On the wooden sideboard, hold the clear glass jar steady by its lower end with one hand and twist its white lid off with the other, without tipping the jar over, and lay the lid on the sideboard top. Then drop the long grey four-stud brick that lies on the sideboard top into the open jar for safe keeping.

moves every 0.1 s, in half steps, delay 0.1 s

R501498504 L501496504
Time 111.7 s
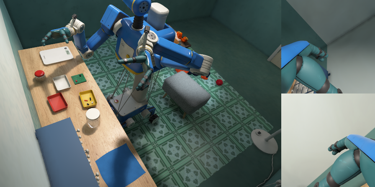C549 R409654456520497402402506480096t515488623i521606624m504606625e427731543 L508611367428497431434474570096t515512623i521394624m504394625e601637426

R501494504 L501492504
R499482503e500484500 L501482504e499486498
R499466503e502470499 L501468502e500468500
R502452503e500456500 L501452504e499456498
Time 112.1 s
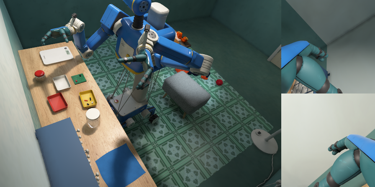C549 R409652456520497402402506480096t515488623i521606624m504606625e427730542 L508609367428497431434474570096t515512623i521394624m504394625e600636425

R502444503e495450496 L502442506e497456495
R501446504e495450496 L501444504e497456495
R499450503e498454497 L499450503e498458497
R499454503e500458500 L499454503e499458498
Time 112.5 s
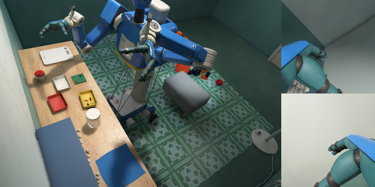C549 R409641456520497402402506480096t515488623i521606624m504606625e426720542 L508598367428497431434474570096t515512623i521394624m504394625e600627425

R499456503e503458501 L501454504e500458500
R501456504e501458502 L501454504e500458500
R502454503e500458500 L501454504e499458498
R502454503e499458498 L501454504e499458498
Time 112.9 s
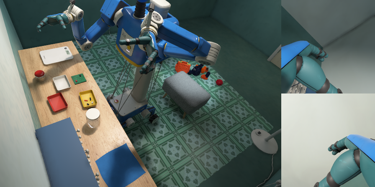C549 R409632456520497402402506480096t515488623i521606624m504606625e426711542 L508589367428497431434474570096t515512623i521394624m504394625e600618425

R501458504e503460501 L501458504e500460500
R501464504e506464506 L502464503e502458503
R501476504e508476509 L501476504e503466505
L501488504
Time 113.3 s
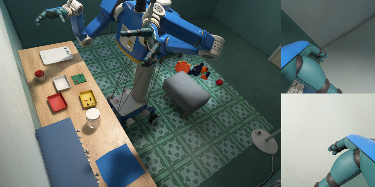C549 R409624456520497402402506480096t515488623i521606624m504606625e426702542 L508581367428497431434474570096t515512623i521394624m504394625e600609425

hold
hold
hold
hold
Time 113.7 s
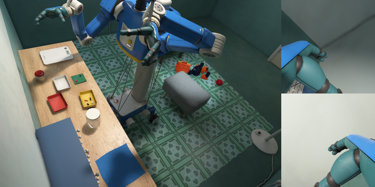C549 R409624456520497402402506480096t515488623i521606624m504606625e427701543 L508581367428497431434474570096t515512623i521394624m504394625e601607426

B500502500
B501509500
B503521500
B504533500
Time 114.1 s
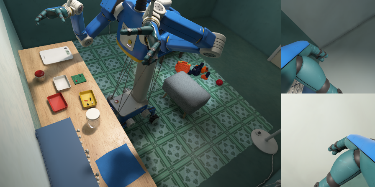C549 R409624456520496402402506480096t515488623i521606624m504606625e428701541 L508580367428497431434475571096t515512623i521394624m504394625e601607425

B505543500
B507551500
B508559500
B508564500
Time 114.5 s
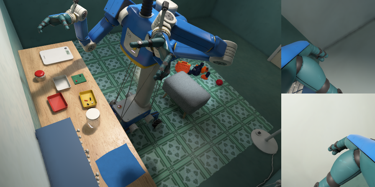C549 R420624438520496402402506480096t515488623i521606624m504606625e436701526 L519580349428497431434474570096t515512623i521394624m504394625e610607410

B508566500
B509567500
R501498502 B508564501
B508562501
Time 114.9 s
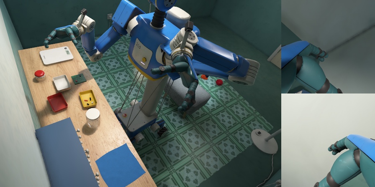C549 R434624413520497402402506480096t515488623i521606624m504606625e450701502 L533581324428497431434474570096t515512623i521394624m504394625e624607386

B507557500
B506549500
B505540500
B504529500
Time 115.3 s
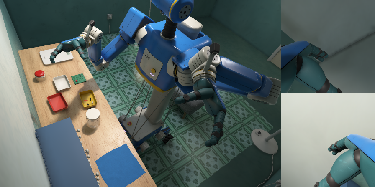C549 R447624392520497402402506479096t515488623i521606624m504606625e463701481 L546581303428497431434474570096t515512623i521394624m504394625e636607365

B503518500
hold
hold
hold
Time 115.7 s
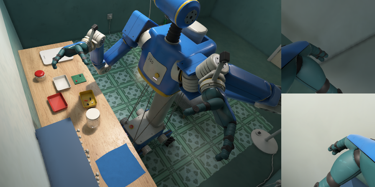C549 R449624387520497402402506480096t515488623i521606624m504606625e467701475 L549581298428497431434474570096t515512623i521394624m504394625e640607356

hold
hold
hold
R505498497 L495522503498514497500
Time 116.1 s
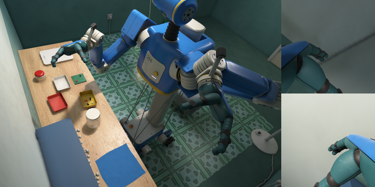C549 R448624388520496402402506479096t515488623i521606624m504606625e467701474 L547580300428497431434474570096t515512623i521394624m504394625e640607357

L481544518494528492500
L472560531491540487500
L466570535492548484500
L461580536491554482500
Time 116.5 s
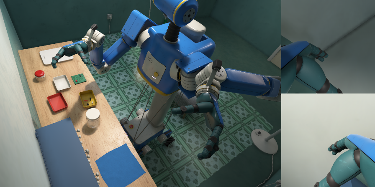C549 R449624388520497402402506479096t515488623i521606624m504606625e467701474 L543591303415499448449482584096t515512623i521394624m504394625e647606366

L460586534491556482500
L460590534491558482500
L460588537491556482500
L462588540491554482500
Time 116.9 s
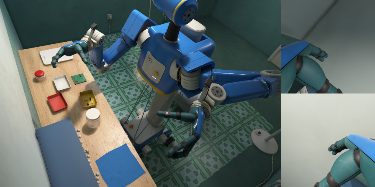C549 R449624388520497402402506479096t515488623i521606624m504606625e467701474 L534610311402509485484492598096t515512623i521394624m504394625e652608375

L461588543491554482500e496520472
L460586544491552482500e488518460
L458584545491552482500
L458584545491552482500e461480449
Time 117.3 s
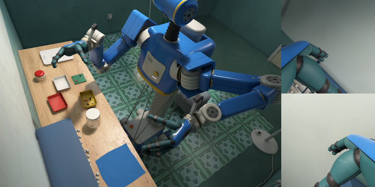C549 R449624388520497402402506479096t515488623i521606624m504606625e467701474 L525629321405522522522499598096t515512623i521394624m504394625e651612370

L458582545492550484500
L458582549494542487500
L461582550496530491500
L472562541497514495500
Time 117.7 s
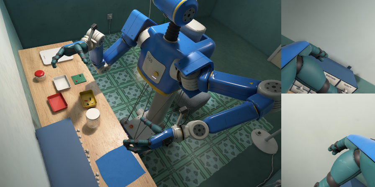C549 R449624388520497402402506480096t515488623i521606624m504606625e467701474 L517648331419533550552500585096t515512623i521394624m504394625e643609359

L481540529
L488530525
L487528523e492526481
L487528523e491520482
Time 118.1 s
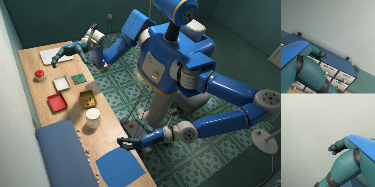C549 R449624388520497402402506479096t515488623i521606624m504606625e467701474 L513657336422534552555500583096t515512623i521394624m504394625e640616352

L487532523e488518479
L485530524e480508477
L485532524e474498476
L487534523
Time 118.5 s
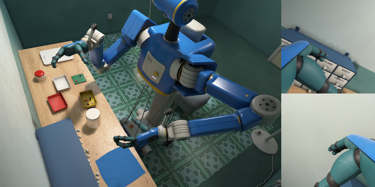C549 R449624388520497402402506480096t515488623i521606624m504606625e467701474 L510664341422534552555500583096t515512623i521394624m504394625e637619348

L486532522
L481542529
L473562542
L465578552
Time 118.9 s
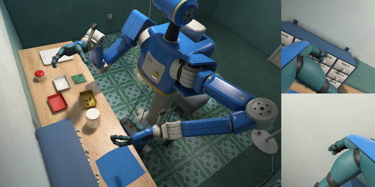C549 R449624388520497402402506480096t515488623i521606624m504606625e467701474 L506673346422534552555500583096t515512623i521394624m504394625e630618342

L464584558
L465584559
L468582560
L469582562
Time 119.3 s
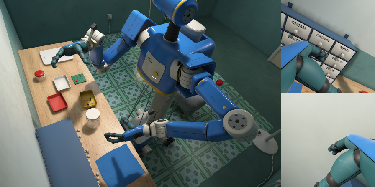C549 R449624388520497402402506480096t515488623i521606624m504606625e467701474 L498691357422534552555500583096t515512623i521394624m504394625e608621330

L469584562
L468584560
L467584558
L470580552
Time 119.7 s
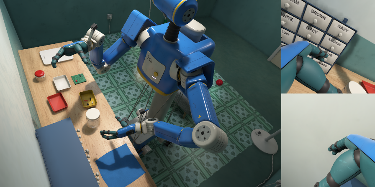C549 R449624388520497402402506480096t515488623i521606624m504606625e467701474 L492709369422534552555500583096t515512623i521394624m504394625e585636324

L475574546
L480560535
R502496503 L483548526
L489534517
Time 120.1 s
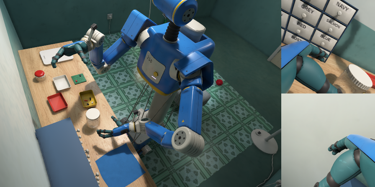C549 R449624388520497402402506480096t515488623i521606624m504606625e467701474 L486724378422534552555500583096t515512623i521394624m504394625e571652326

hold
hold
hold
L501498502
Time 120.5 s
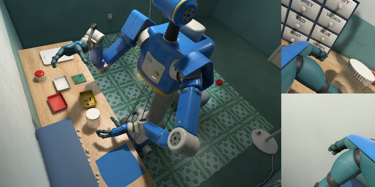C549 R449624388520497402402506480096t515488623i521606624m504606625e467701474 L485728379422534552555500583096t515512623i521394624m504394625e568657327

L494504506
L478516514
L463526524500502500500
L455530530
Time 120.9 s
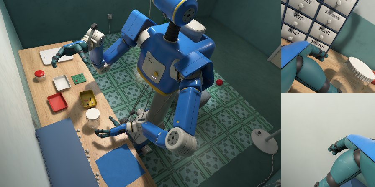C549 R449624388520497402402506480096t515488623i521606624m504606625e467701474 L482730381422534552556500583096t515512623i521394624m504394625e566659328

L450528536e446532527
L448524537497500499500
L450522536
L454520536
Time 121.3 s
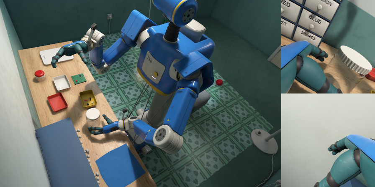C549 R449624388520497402402506480096t515488623i521606624m504606625e467701474 L471737388422534553556500583096t515512623i521394624m504394625e556666334

L461516531
L470512523
L481506515
hold
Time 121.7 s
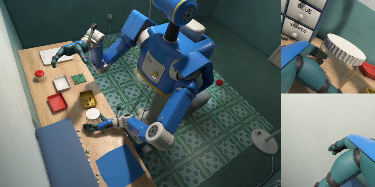C549 R449624388520497402402506480096t515488623i521606624m504606625e467701474 L463740393422535553556500583096t515512623i521394624m504394625e549671339

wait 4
L501496502
hold
hold
hold
Lt500496501m500505500
hold
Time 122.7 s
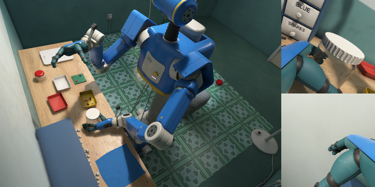C549 R449624388520497402402506480096t515488623i521606624m504606625e467701474 L463740394422535553556500583096t515512623i521394624m504394625e548672340

Lm500505500
Lt500493500m500505500
Lm500505500
Lt500494500m500505500
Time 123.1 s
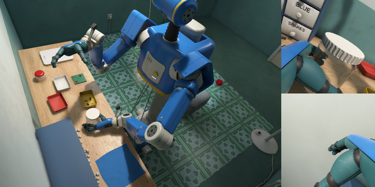C549 R449624388520497402402506480096t515488623i521606624m504606625e467701474 L463740394422535553556500583092t515505624i521394624m504401625e548672340

Lt500494500m500505500
Lt500494500m500505500
Lt500497500m500505500
Lt499500500m500505500
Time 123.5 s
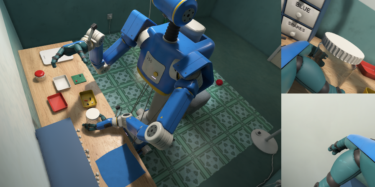C549 R449624388520497402402506480096t515488623i521606624m504606625e467701474 L463740394422535553556500583083t516498624i521394624m504407625e548672340

Lm500505500
Lm500505500
Lm500505500
Lt500498500m499500500
Lt501481500i500511503m500505499
Lt502463496i499523504m500511498
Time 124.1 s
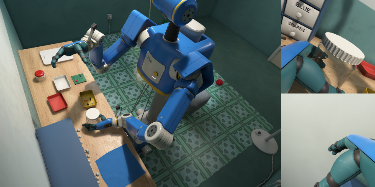C549 R449624388520497402402506480096t515488623i521606624m504606625e467701474 L463740394422535553556500583081t515499624i521394624m504413625e548672340

Lt504450489i499533504m501518497
Lt503454489i499527502m500520496
R507506503506502501500 L504492502t503452487i500526501m500524495
R513528506519506504500 L507484507
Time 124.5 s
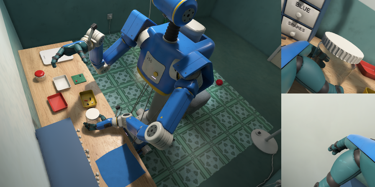C549 R449624388520497402402506480096t515488623i521606624m504606625e467701474 L463740394422535553556500583068t515492624i521406627m504413625e548672340

R521550510535510505500 L510484515500500500500t504451487i500522501
R529566512546512508500 L514492522
R533576509553514508500 L514502522
R533584509558514507500e471470500 L510508515
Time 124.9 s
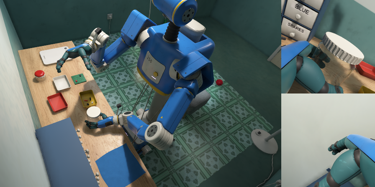C549 R452635389514519403401506487096t515488623i521606624m504606625e464699476 L464739396422535553556500583066t514492624i521409627m504413625e548671340

R534588508561516505500e472466490 L504508507
R534590508562516502500e472460480
R537582504558514500500e430410503 L503500501
R529568504548510499500e397352530
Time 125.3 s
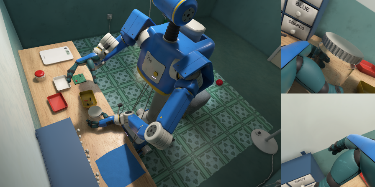C549 R458655392502558418400505501096t515488623i521606624m504606625e459693475 L466740398422534553556500583066t515492624i521409627m504413625e548673341

R516558509542510498500e407328526
R514558510541510497500e441348501
R523570506547512495500e466356470
R527586504555516492500e488376443
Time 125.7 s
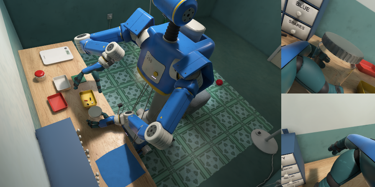C549 R463671394496580441401503511096t515488623i521606624m504606625e441662478 L466740398422534553556500583066t515492624i521409627m504414625e548673341

R524594503559516492500e511412423
R523594502561516490500e523444415
R518586502553514489500e526464425
R513576501544512490500e527480436 Li499520501
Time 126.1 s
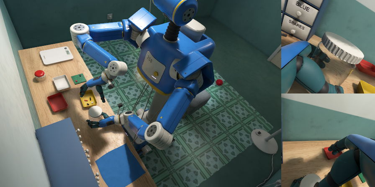C549 R467691395496597478403501523096t515488623i521606624m504606625e442643463 L466740398422534553556500583066t515492624i521409627m504413625e548673341

R508558502527506494500e518484459
R507544503512502497500e511488473
R502524503e504494492
Re500496500
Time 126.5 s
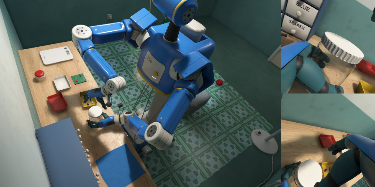C549 R469705396500600500404499529096t515488623i521606624m504606625e447639454 L466740398422534553556500583066t515492624i520409627m504413625e548674341

hold
hold
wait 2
R502496503
R502494503
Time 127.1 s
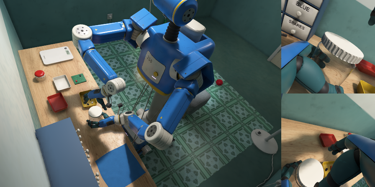C549 R469706396500600500404500529096t515488623i521606624m504606625e447638453 L466740398422534553556500583066t515492624i520409627m504414625e548673341

hold
hold
Lt502451487i500519502m501523496
hold
R501510502t500504501i500497501m500498500e502502496
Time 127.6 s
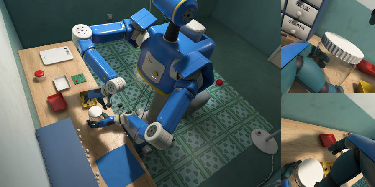C549 R470706397500600500404500529096t515488623i521606624m504606625e447638453 L466740398422534553556500583067t515492624i521406627m505414626e548673341

R498532501t500520504i500487503m500493501e504498492
R497550499t500507502i500496502m500498501e505504489
R497556499t500498500i500501500m500498500e504518492
R500552500e506530491
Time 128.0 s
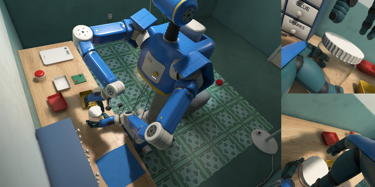C549 R469713396500600500404500529086t515499626i521598626m504603626e447638452 L466740398422534553556500583068t515493624i521405627m505414626e548673341

R501540502e504526495
R502526503e500514500
R501510502
hold
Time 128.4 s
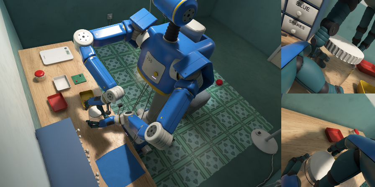C549 R469721396500600500404500529095t515492624i521602625m504602626e448643451 L466740398422535553556500583068t515493624i521405627m505414626e548673341

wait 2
Rt500505500i500497500m500496500
hold
Rt500504500i500496500m500496500
Ri500496500m500495500
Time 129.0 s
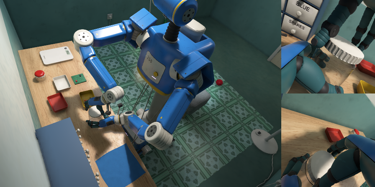C549 R469721396500600500404500529090t515494624i521599626m504599626e448643451 L466740398422535553556500583068t515493624i521405627m505414626e548673341

Ri500496500
Rt500496500i500496500m500495500
Rt500494499i500496500m500495500 Lt503450487i500521502
Ri500496500m500495500
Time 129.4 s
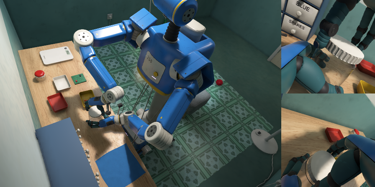C549 R469721396500600500404500529083t515496625i521594626m504594625e448643451 L466740398422535553556500583068t515493624i521405627m505414626e548673341

Ri500496500m500495500
Ri500496500m500501500
Rt500505501i500498500m500499499
Rt500521503i500489500m500494499
Rt501539502i499477499m500487499
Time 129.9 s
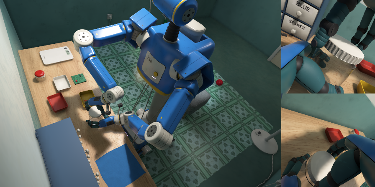C549 R469721396500600500404500529081t515495625i521590626m504590625e448643451 L466740398422534553556500583068t515493624i522405627m505414626e548673341

Rt502548497i499469497m500484498
Rt502544496m500484498
Rt502544493i500467495m500482497
R501498502499494498500
R501498502499480498500
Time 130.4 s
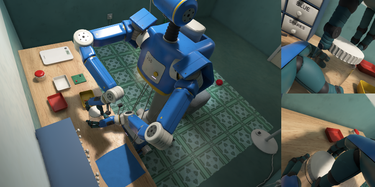C549 R469721396500600500404500529069t515505627i521589626m504589625e448643451 L466740398422534553556500583068t515493624i522405627m505414626e548673341

R501496502500466500500
R501496502500456500500
R501496502499450498500t496543493
R503496501499442498500t491543493e483474533
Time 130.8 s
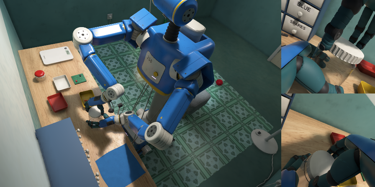C549 R469721396500600501400500510067t524505626i520588626m502586625e447641453 L466740398422534552555500584068t516493624i521405627m505414626e548674341

R503496501497434499500t485543493m503485497
R504498499497430499500t479542493i502466494e483466540
R506498498499430498500t473542493m505487498
R506496498500432500500t470542493
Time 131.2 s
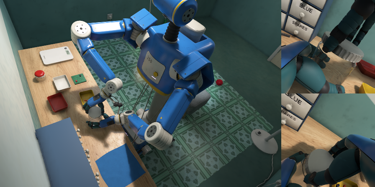C549 R468721397500600500404500471064t534507625i517589625m501584625e443636460 L466741397420534549552500585068t518493624i520405627m505414626e548675341

R506496501499446498500t471543492
R502498503499472498500t487544492i501468495m503483497
Rt502542494i499470495m501481496
Rt509541495m500480496
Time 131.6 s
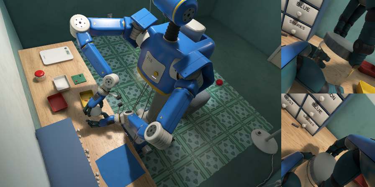C549 R469721396500600499419499441067t500506624i523587626m506590625e441632466 L466740399422535552555500583068t516493624i522405627m505414626e548674342

Rt513541495m499479496
R499498506502488499500t513534498i496476497m498484498
R499498506502466499500t513527500i495481498m498487498
R499498506502442499500t511522501i495484499e492470542
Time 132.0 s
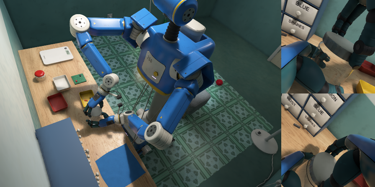C549 R469721396500600499422499437068t505505625i525586625m507589625e441632467 L466740399422535553556500583068t515493624i522405627m505414626e548673341

R501496504502424499500t506519501i497486500m500490499
R499496503502412499500t502517501i498487500m500492500
R499498503502406499500t500516501i499487500m501493500e502450532
R499498503502402499500t499514501i499488500
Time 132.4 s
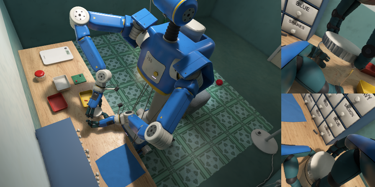C549 R469721396500600500463500407070t515503626i522588626m504588625e439626477 L466741398422535553556500583068t515493624i522405627m505414626e548673341

R501498502502402499500m501494499
R501498502501404497500t499513500i499489499
R498498501502402499500i499489500e561424394
R498496501503404501500t500513501i499490500
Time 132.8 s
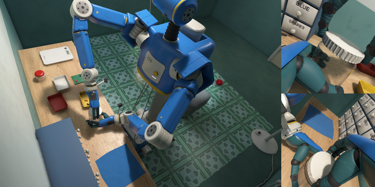C549 R469721396500600499532499405070t514502626i521587626m504587625e445611470 L466741398422534553556500583068t515493624i522405627m505414626e548674341

R501496502503404501500m500495500e533498427
R501496502502404499500t499512501e509530456
R502498503503402501500e492554474
R499498503501402502500e494558473
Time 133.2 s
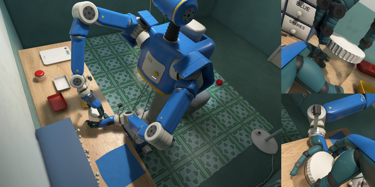C549 R469721396501600499586499449071t515502626i521587626m504587625e452608456 L466740398422534553556500583068t515493624i522405627m505414626e548673341

R498498504501404502500
R499498503501404502500
R502498499501402502500
R502498499501404502500
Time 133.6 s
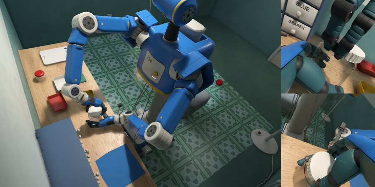C549 R469721397500600500598500518071t515502626i521588626m504587625e453618448 L466740398422535553556500583068t515493624i522405627m505414626e548673341

R502498499498404501500
R503496501498402501500e545504448
R503496501498404501500
R503498501501404502500
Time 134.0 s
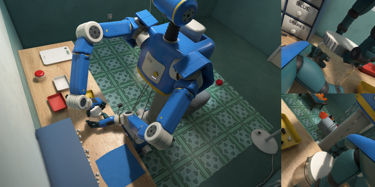C549 R469721397500600500563500577071t515502626i521588626m504587625e461621437 L466741398422534553556500583068t515493624i522405627m505414626e548673341

R503498501500404500500
R503496501500410500500
R504498502498426501500e514486493
R504496502498450501500
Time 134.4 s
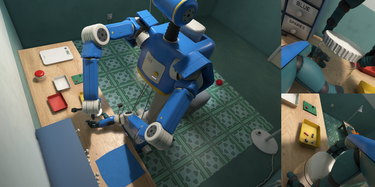C549 R469721396500600501500499600071t514502626i521588626m504587625e468618431 L466741398422534553556500583068t515493624i522405627m505414626e548673341

R504492502
R501486502
R501478502500500500500
R501480502
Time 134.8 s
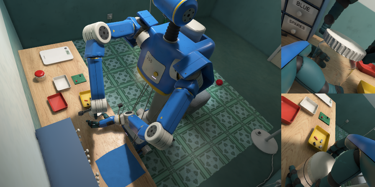C549 R469719396500600500478500598071t514502626i521588626m504587625e469616431 L466740398422534553556500583068t515493624i522405627m505414626e548673341

R502488503
hold
Rt501512501i499491500m501495499
hold
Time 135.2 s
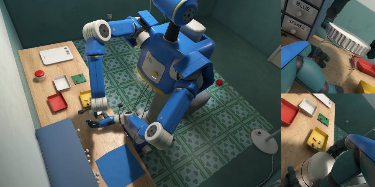C549 R469717396500600500478500597071t514502626i521587626m504587625e469614431 L466740398422534553556500583068t515493624i522405627m505414626e548673341

R494492502500514500500 Lt502473497i499510501m499511498
R483482504500538500500 Lt499500500i500501500m500501500
R470474506499562498500 Lt500502500i500497500m500498500
R458476509499576498500 Lt500504500i501495500m501496500
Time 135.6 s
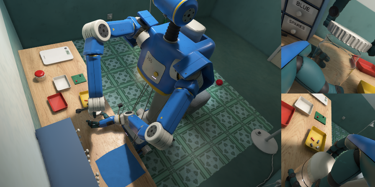C549 R468716396499600500490500599071t515502626i521587626m504587625e468615432 L466741398422534553556500583069t515494624i522405627m505413626e548673341

R450482507500582500500 Lt500513500i500495499m500488500
R447488507500584500500 Lt500519497i499496498m500481499
R447494504500584500500 Lt500518496i499495498m499485499
R446498502500584500500 L499498503t500510497i499494498
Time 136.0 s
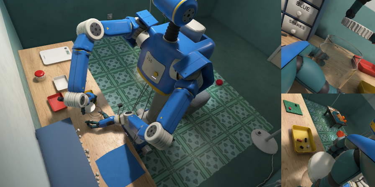C549 R458712397500600500546500589071t515502626i521587626m504587625e459618439 L466741398422535553556500583093t515508624i522399626m505401626e548673341

R448506498500584500500e471530529 Lt500500501i499493498m499498500
R451514495498584501500 Lt500496502i500494498
R457524490498584501500 Lt500495502i500499500
R464530486498586501500t502513501e467542541
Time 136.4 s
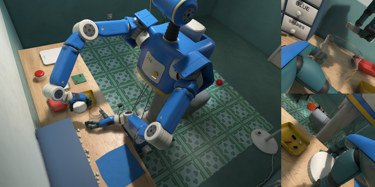C549 R447714396500600500589500546071t515502626i521587626m504587625e453624446 L466741398422535553556500583096t515516622i521394624m504393625e548673341

R474538483498584501500e469540540 L508494497t500497501
R483542482500584500500 L518490491
R494544480498584501500 L531484482
R501544480498584501500 L543480471t500501500
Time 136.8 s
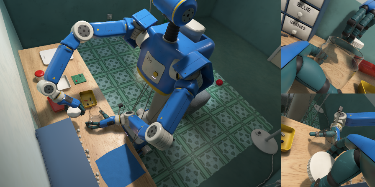C549 R440722393500600501599500485071t516501626i521587626m504587625e447631454 L467740397422535553556500583096t515512623i521394624m504393625e549673340

R508546483498584501500 L553478464497500495500t500501500
R511548483498582501500t499513501 L561476462491500487500
R511548488498580501500 L566474458487500480500e533430463
R509548492498576501500 L568476457484500477500
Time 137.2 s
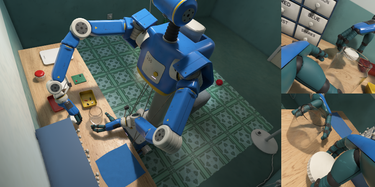C549 R440733388500600501572501430071t516501626i521587626m504587625e443632461 L478736390424540551556500583096t515512623i521394624m504393625e557666333

R507542496498556501500 L563480458483500475500
R506536501498528501500 L558484464484500477500
R506528501 L548490471488500482500
R503520501 L537496476491500487500
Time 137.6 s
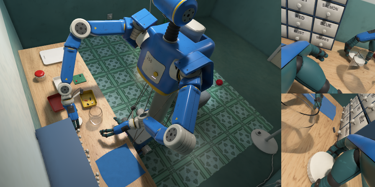C549 R441742387500600501538501408071t515501626i521587626m504587625e442634463 L491733381432558546556500583096t515513623i521394624m504393625e564651328

R503510501 L523498484494500492500
R501502502 L511498495
L503496501499500498500
hold
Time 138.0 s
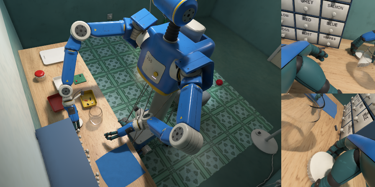C549 R442745387500600500538500408071t515501626i521587626m504587625e442637463 L497733377436564543556500583096t515513623i521394624m504393625e567647326

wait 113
Rt501514501i498492500
hold
hold
hold
hold
hold
hold
hold
hold
hold
hold
hold
hold
hold
hold
hold
hold
hold
hold
hold
hold
hold
hold
hold
Rt500514501i500491500
hold
hold
hold
hold
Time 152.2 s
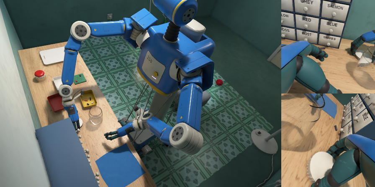C549 R441745387500600500538500408071t515501626i521587626m504587625e442637463 L497733377436564543556500583096t515513623i521394624m504393625e567646326

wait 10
Lm500506500
Li498500500m500526496
Li496500500m500552478
Li495500500m502554455
Lm502535459
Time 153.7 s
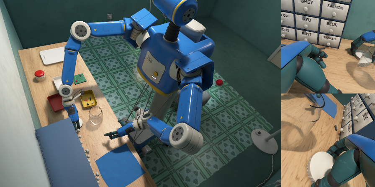C549 R441745387500600500538500408071t515501626i521587626m504587625e442637463 L497733377436564543556500583083t515513623i518394624m503434613e567646326

Lm502512475
hold
Lm500501494
Lm500500495
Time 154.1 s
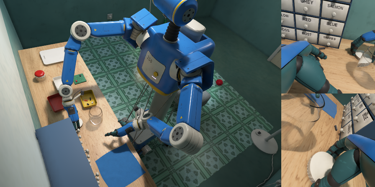C549 R441745387500600500538500408071t515501626i521587626m504587625e442637463 L497733377436564543556500583071t515513623i516396624m506456579e567646326

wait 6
R501498502500500500500
hold
hold
L501498502
Rt499511501i499494500m501497500
Rt500504500i500498500m500499500 L498494497497500499500
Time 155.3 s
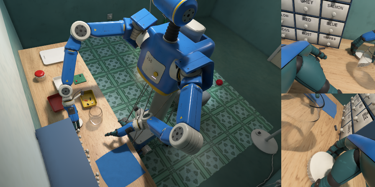C549 R441745387500600500538500407071t515501626i521587626m504587625e442637463 L497733377437564543556500583071t515513623i516396624m506456575e567646326

R502500503501498502500t500499500i500501500m500501500 L494490492496498498500
Rt500497500i500503500m500503500 L493486490498496497500
Rt500495500i500505500m500505500 L493486490498496497500
Rt500491498i500514500m500519500 L492486488498496497500e489480502
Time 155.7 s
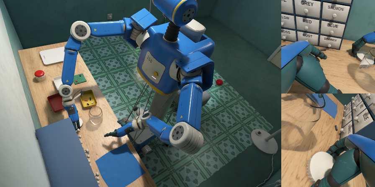C549 R441745387500600500539500408075t515499626i521589626m504588625e442637463 L496732376437566541554500584071t515513623i516396624m506456575e567644326

Rt500491498i500515499m500521500 L489488488498496497500e485478503
Ri500512498m500520499 L487492484498496497500e488484503
R501498502t500497499i500503499m500512498 L487496480498496497500e493488500
R501484502t501500500m500505499 L486498478498496497500
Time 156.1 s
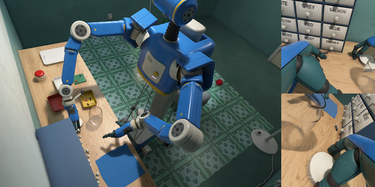C549 R441745387500600500539500408096t515490624i521604625m504609625e442637463 L493730373437568538552500585071t515513623i516396624m506456575e565640327

R501464502500502500500t500501500i500499500m500498500 L486496478498496497500
R498450511497506499500m500492501 L487496480498496497500
R492444524492514498500m500492501 L486496478e489488505
R488448537482530498500i500503499m500494501 L485500481499498498500
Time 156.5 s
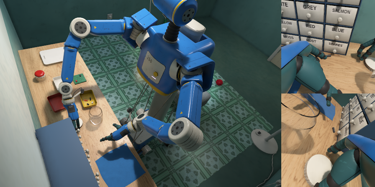C549 R441739388500600500537500407096t515490623i521601626m504610624e442632465 L490730368438570535550500587071t515513623i516396624m506456575e564638327

R487454542473542499500 L486502486
R486460548469548501500 L486502486
R487462549471550503500 L486502486
R486464551470550506500 L487502484
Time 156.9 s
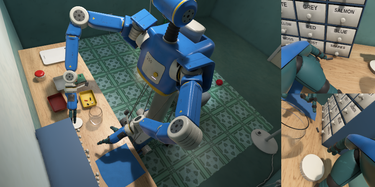C549 R439730395498599483511484402096t515490623i521601626m504604625e438631488 L487731364438571535549500587071t515513623i516396624m506456575e562636327

R486464548470550508500e514566621 L487502484e497500499
R486464548472550512500 L491506489e496506501
R490464546471550514500 L494510494e489506502
R490466546473552518500 L496512498e488510503
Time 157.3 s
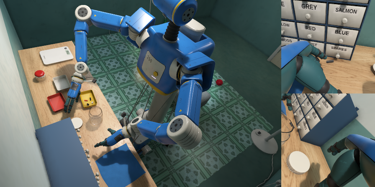C549 R435722405483593467477463410096t515490623i521601626m504604625e440642513 L484732361438571535549500587071t515513623i516396624m506456575e562637327

R490466543476550518500 L494510499e489510502
R491470537481538515500 L496510501e494514502
R493478529488524511500 L497510499e494512502
R497486517494512506500
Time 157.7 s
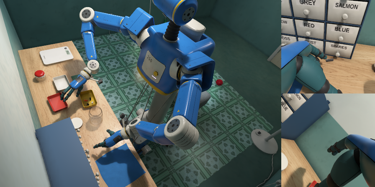C549 R431715414461583461455446429096t515490623i521601626m504604625e443649522 L483735360438571535549500587071t515513623i516396624m506456575e560639328

hold
hold
hold
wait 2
R503498498
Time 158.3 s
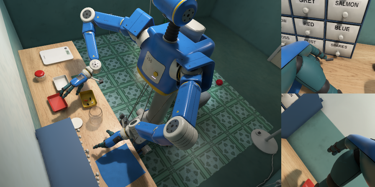C549 R430713416456581461453443433096t515490623i521602626m504604625e444650523 L482735360438571535549500587071t515513623i516396624m506456574e560640328

hold
hold
hold
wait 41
L489506498
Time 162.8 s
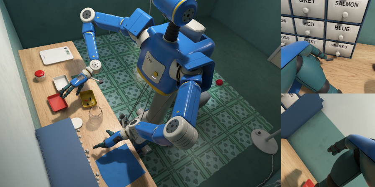C549 R430714415456581461453443433096t515490623i521602625m504604625e444650523 L482735360438571535549500587071t515513623i516396624m506456575e560640328

L475514495
L468520492
L471520493
L476520492
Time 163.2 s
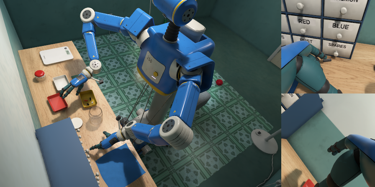C549 R430714415456581461453443433096t515490623i521602625m504604625e444650523 L477739359438571535549500587071t515513623i516396624m506456574e557642329

L479518494
L487516494
L492514498
L496512498
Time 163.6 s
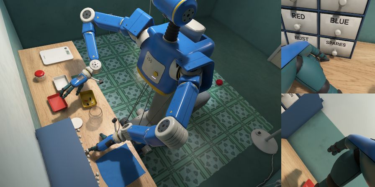C549 R430713415456581461453443433096t515490623i521602625m504604625e444650523 L473743358438571535549500587071t515513623i516396624m506456574e553645331

L500508500
hold
Li498498499
hold
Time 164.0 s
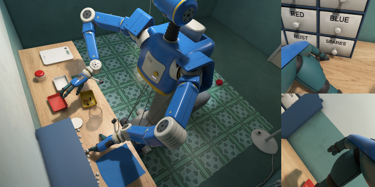C549 R431713416456581461453443433096t515490623i521602625m504604625e444650523 L472744358438570534549501587072t515513623i517395624m506456574e552647331

hold
L504502499t500490501i498511501
L507502500i498512501
L512502504i499508501
L518504512t500494501i498502501
L520504515t500494501i498510502m500500499
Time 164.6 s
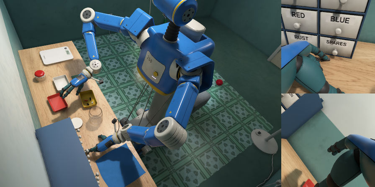C549 R430714416456581461453443433096t515490623i521602625m504604625e444650523 L473744357437570534549502587060t515503624i517400624m506456574e553647331

L522504514t500481501i498525502m500500497
L518504509t501474500i499533501
L514502507t501475498i500527498m500500497
L513498506t498512499i499487499m500500502
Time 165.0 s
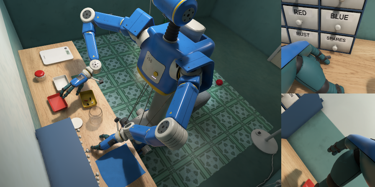C549 R430713416456581461453443433096t515490623i521602625m504604625e444650523 L476745360438571534549501587034t517487625i516421627m506456572e554648331

L512496507t498524499i499476499
L509484499t498528498i499476499
L505470489500502500500t499518497
L504466466499506498500t500502500i500499500
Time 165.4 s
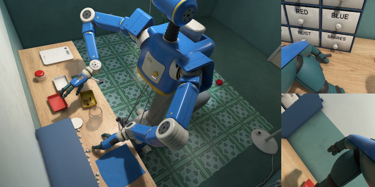C549 R430714416456581461453443433096t515490623i521602625m504604625e444650523 L478744361438571534549500587052t515499624i515408626m506456574e555647330

L507474445498512497500t500495501i500502500
L509486434501514497500t500492501
L508494440501514497500
L506498462
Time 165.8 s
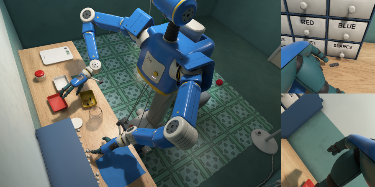C549 R430713416456581461453443433096t515490623i521602625m504604625e444650523 L479739351442572538555500584053t515500624i515408625m506456574e561640328

hold
R501498502
L501498502
L498498501t501498499i500504497
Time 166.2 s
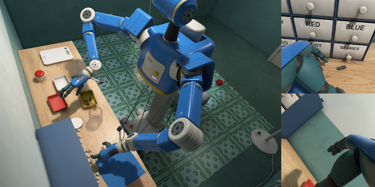C549 R430713415456581462453443433096t515490623i521602625m504604625e444650523 L480739347444572540558499582051t515498624i515408625m506456574e564639327

L489498502500494500500t501491493i500513483
L482498505501486502500t501487485i501513483
L476500507499480503500t500489484i501510487
L473504506499478503500t500491489i501509496
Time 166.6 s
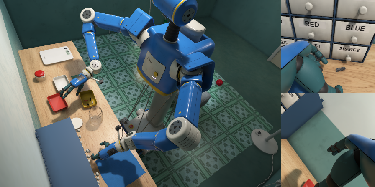C549 R431713415456581462453443433096t515490623i521602625m504604625e444650523 L478739347442572538554499584035t516489618i516421612m506456574e561639327

L470506506498478501500t501490495i501510499
L471510507498478501500t501493498i501505500
L473510506499480503500t501497499i501504500
L474514505501484502500
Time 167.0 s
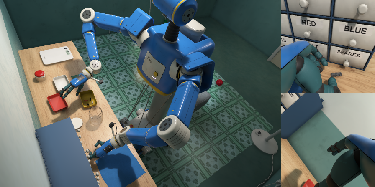C549 R430714415456581462453443433096t515490623i521602625m504604625e444650523 L471741348436571528540500592019t517477607i517431608m506456574e553643331

L479514504
L483514504t500497500i500501500
L488514503
L493516500t500496500
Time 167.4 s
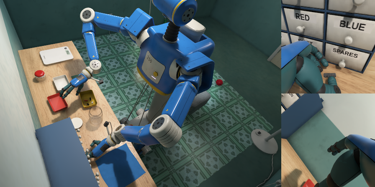C549 R430714415456581461453443433096t515490623i521602625m504604625e444650523 L466745348434571524533500594017t517477606i518433608m506456574e548647333

L497514502t500500499i500503499
L498510501t500496499i501506498m500500498
L500506500t500499500i500502500m500501500
L503506501i499498501m500500501
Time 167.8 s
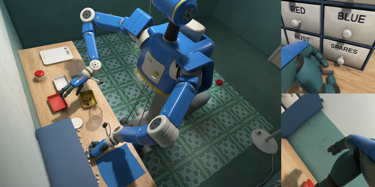C549 R430714415456581461453443433096t515490623i521602625m504604625e444650523 L464748349434571524533500594012t517473606i518436607m506456574e546650334

hold
L503500501500498500500t500501501
Li500497501
L502502499500500500500
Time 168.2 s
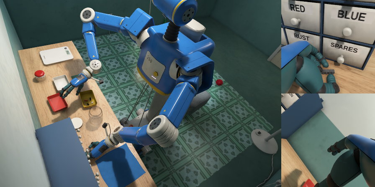C549 R430713416456581461453443433096t515490623i521602625m504604625e444650523 L464749349433571523533500594011t517472606i518435607m506456574e546651335

hold
hold
L503500501t500495500i500504500
hold
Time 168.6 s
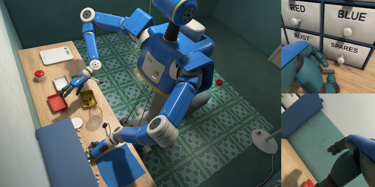C549 R430714416456581461453443433096t515490623i521602625m504604625e444650523 L464749348433571523533500594012t518472606i518434608m506456574e546651335

Li500505500
Li500505500
Li500505500
Lt499499500i500505500
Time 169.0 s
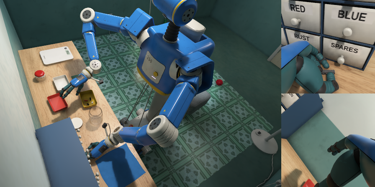C549 R430714416456581461453443433096t515490623i521602625m504604625e444650523 L464749348433571523533501594005t518467606i518439608m506456574e546651335

Lt500498500i501505500
Lt500497500i501505500
Lt500497500i501505500
Lt499498500i499500500
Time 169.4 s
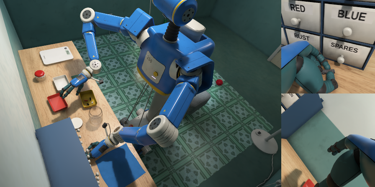C549 R430714416456581461453443433096t515490623i521602625m504604625e444650523 L464749348433571523533500594000t518466606i519445608m506456574e546651335

Lt499499499i500501499m500500499
Lt499498498i500503498m500500497
Lt500498498
L503494501t500497498i501504498m500500497
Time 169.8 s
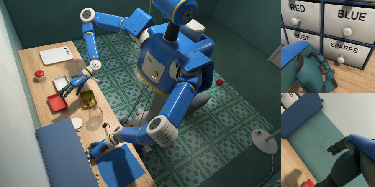C549 R430714416456581461453443433096t515490623i521602625m504604625e444650523 L464749348433571523533500594000t518465606i519445608m506456573e546651335

L503488501m500500497
L502478499t500497499i501503499m500500497
L502470499t500498499i500502499m500500497
L500462500t500498500
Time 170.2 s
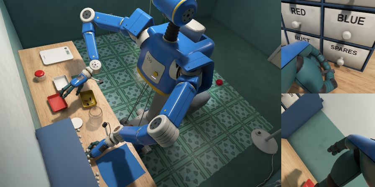C549 R430714415456581461453443433096t515490623i521602625m504604625e444650523 L464746348433571523533500594000t518465606i519445608m506456569e546649334

L503460501
L503470501
hold
hold
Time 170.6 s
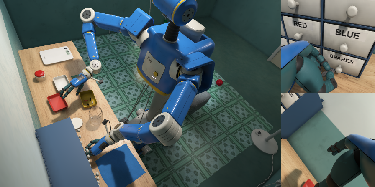C549 R430714416456581461453443433096t515490623i521602625m504604625e444650523 L465740349433571523533500594000t518465607i519445608m506456568e547644333

L500498500
hold
hold
L503476508
Re499500498 L505452518499502498500e491454504
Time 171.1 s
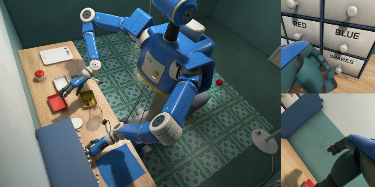C549 R430714416456581461453443433096t515490623i521602625m504604625e444650523 L464740348433571523533500594000t518465607i519445608m506456568e547643333

L508436538498504497500e479430512
Re501504502 L511436560499506496500
L508436581499506496500e471444524
L510444594498506494500e453438538
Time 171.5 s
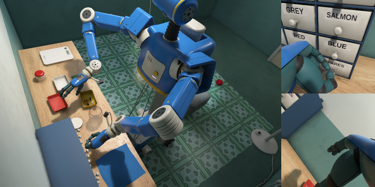C549 R430713415456581461453443433096t515490623i521602625m504604625e444650523 L465729356435572524535500594000t518465607i519445608m506456568e545632335

L509446603497508495500t500497498i500503499e442444551
L507454604497508495500e437448561
L506464606499506496500t500496498m500500499e434456571
L504470603499506496500e436460577
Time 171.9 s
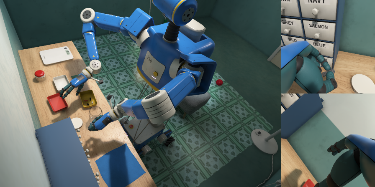C549 R430714416456581462453443433096t515490623i521602625m504604625e444650523 L467719377439575526540500592000t518465607i519446608m506456568e534620344

L502486590t500497499i500502499e440476576
L501500569499502498500e452496561
L502516539m500500501
L504524514500502500500
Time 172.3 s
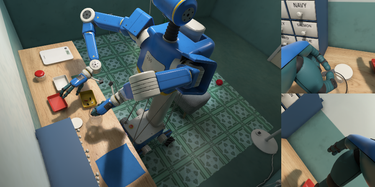C549 R430714416456581461453443433096t515490623i521602625m504604625e444650523 L467716395442576527543500591000t518465607i519445608m506456567e522615359

L504518499
hold
hold
hold
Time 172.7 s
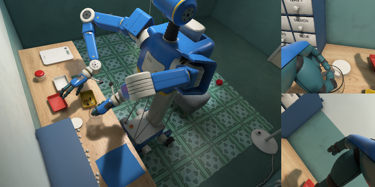C549 R430714415456581462453443433096t515490623i521602625m504604625e444650523 L467720397442576528543500590000t518465607i519445608m506456568e520619361

hold
hold
hold
L503496498
hold
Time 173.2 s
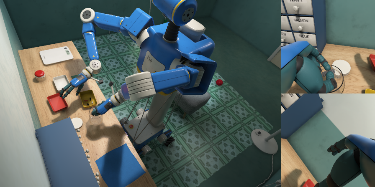C549 R430714416456581461453443433096t515490623i521602625m504604625e444650523 L467720397442577528543500590000t518465607i519445608m506456568e520619361

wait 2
Lt500499499i500501499
L502496499t500499500i500501500
L502494499t500502500i500498500
L502492499t500505501i499495500
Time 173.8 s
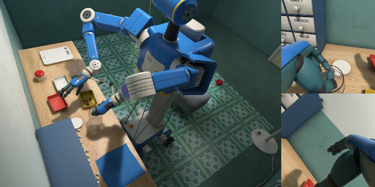C549 R430714416456581461453443433096t515490623i521602625m504604625e444650523 L468719397442577528543500590000t518465607i519445608m506456568e520618361

L503488501t499511500i498487500m500500502
L504482499t498520503i497477500m500501503
L508472497t496518506i497477506m500500505
L510462493500502500500t498513506m500500504
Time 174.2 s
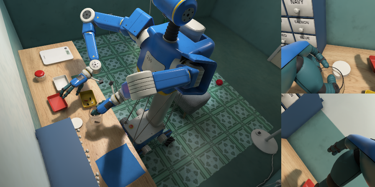C549 R430714416456581461453443433096t515490623i521602625m504604625e444650523 L468717397442577528543500590017t517476608i517432608m506457569e520617361

L519458485500512500500
L527458475500524500500m500500502
L535464469500534500500t499501500
L538470467500538500500t500500499
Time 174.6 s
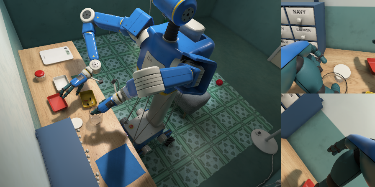C549 R430714416457581461453443433096t515490623i521602625m504604625e444650523 L471710394445577532551500586037t515489614i515417614m506457573e527608357

L542476465501538502500
L542480465501536502500t501500500e590484440
L540484466502536499500e595492444
L538486467502534499500e590496454
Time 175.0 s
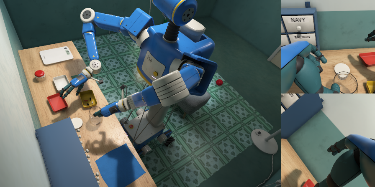C549 R430714416457581461453443433096t515490623i521602625m504604625e444650523 L479705388455576546572501569037t515489613i515417614m506457574e544601345

L526490478500522500500e557500474
Le523502487
hold
L499498503500500500500
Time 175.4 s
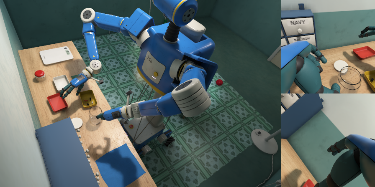C549 R431713415456581461453443433096t515490623i521602625m504604625e444650523 L485703383463576553582500557037t515489613i515417614m506457574e557601339

hold
hold
hold
hold
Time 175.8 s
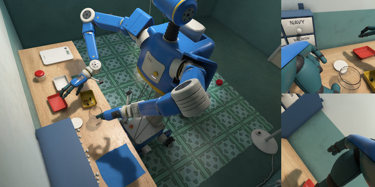C549 R430714416456581461453443433096t515490623i521602625m504604625e444650523 L484703384464577553582500557037t515489613i515417614m506457574e557601339

hold
hold
hold
hold
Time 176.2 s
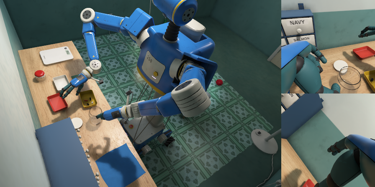C549 R430714416456581461453443433096t515490623i521602625m504604625e444650523 L484703384463576553582500557037t515489613i515417614m506457574e557601339

hold
hold
hold
hold
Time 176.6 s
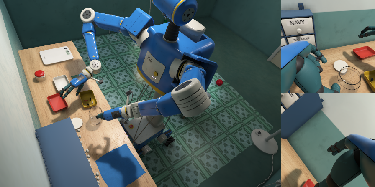C549 R430714416456581461453443433096t515490623i521602625m504604625e444650523 L484703384464577553582500557037t515489613i515417614m506457574e557601339

done
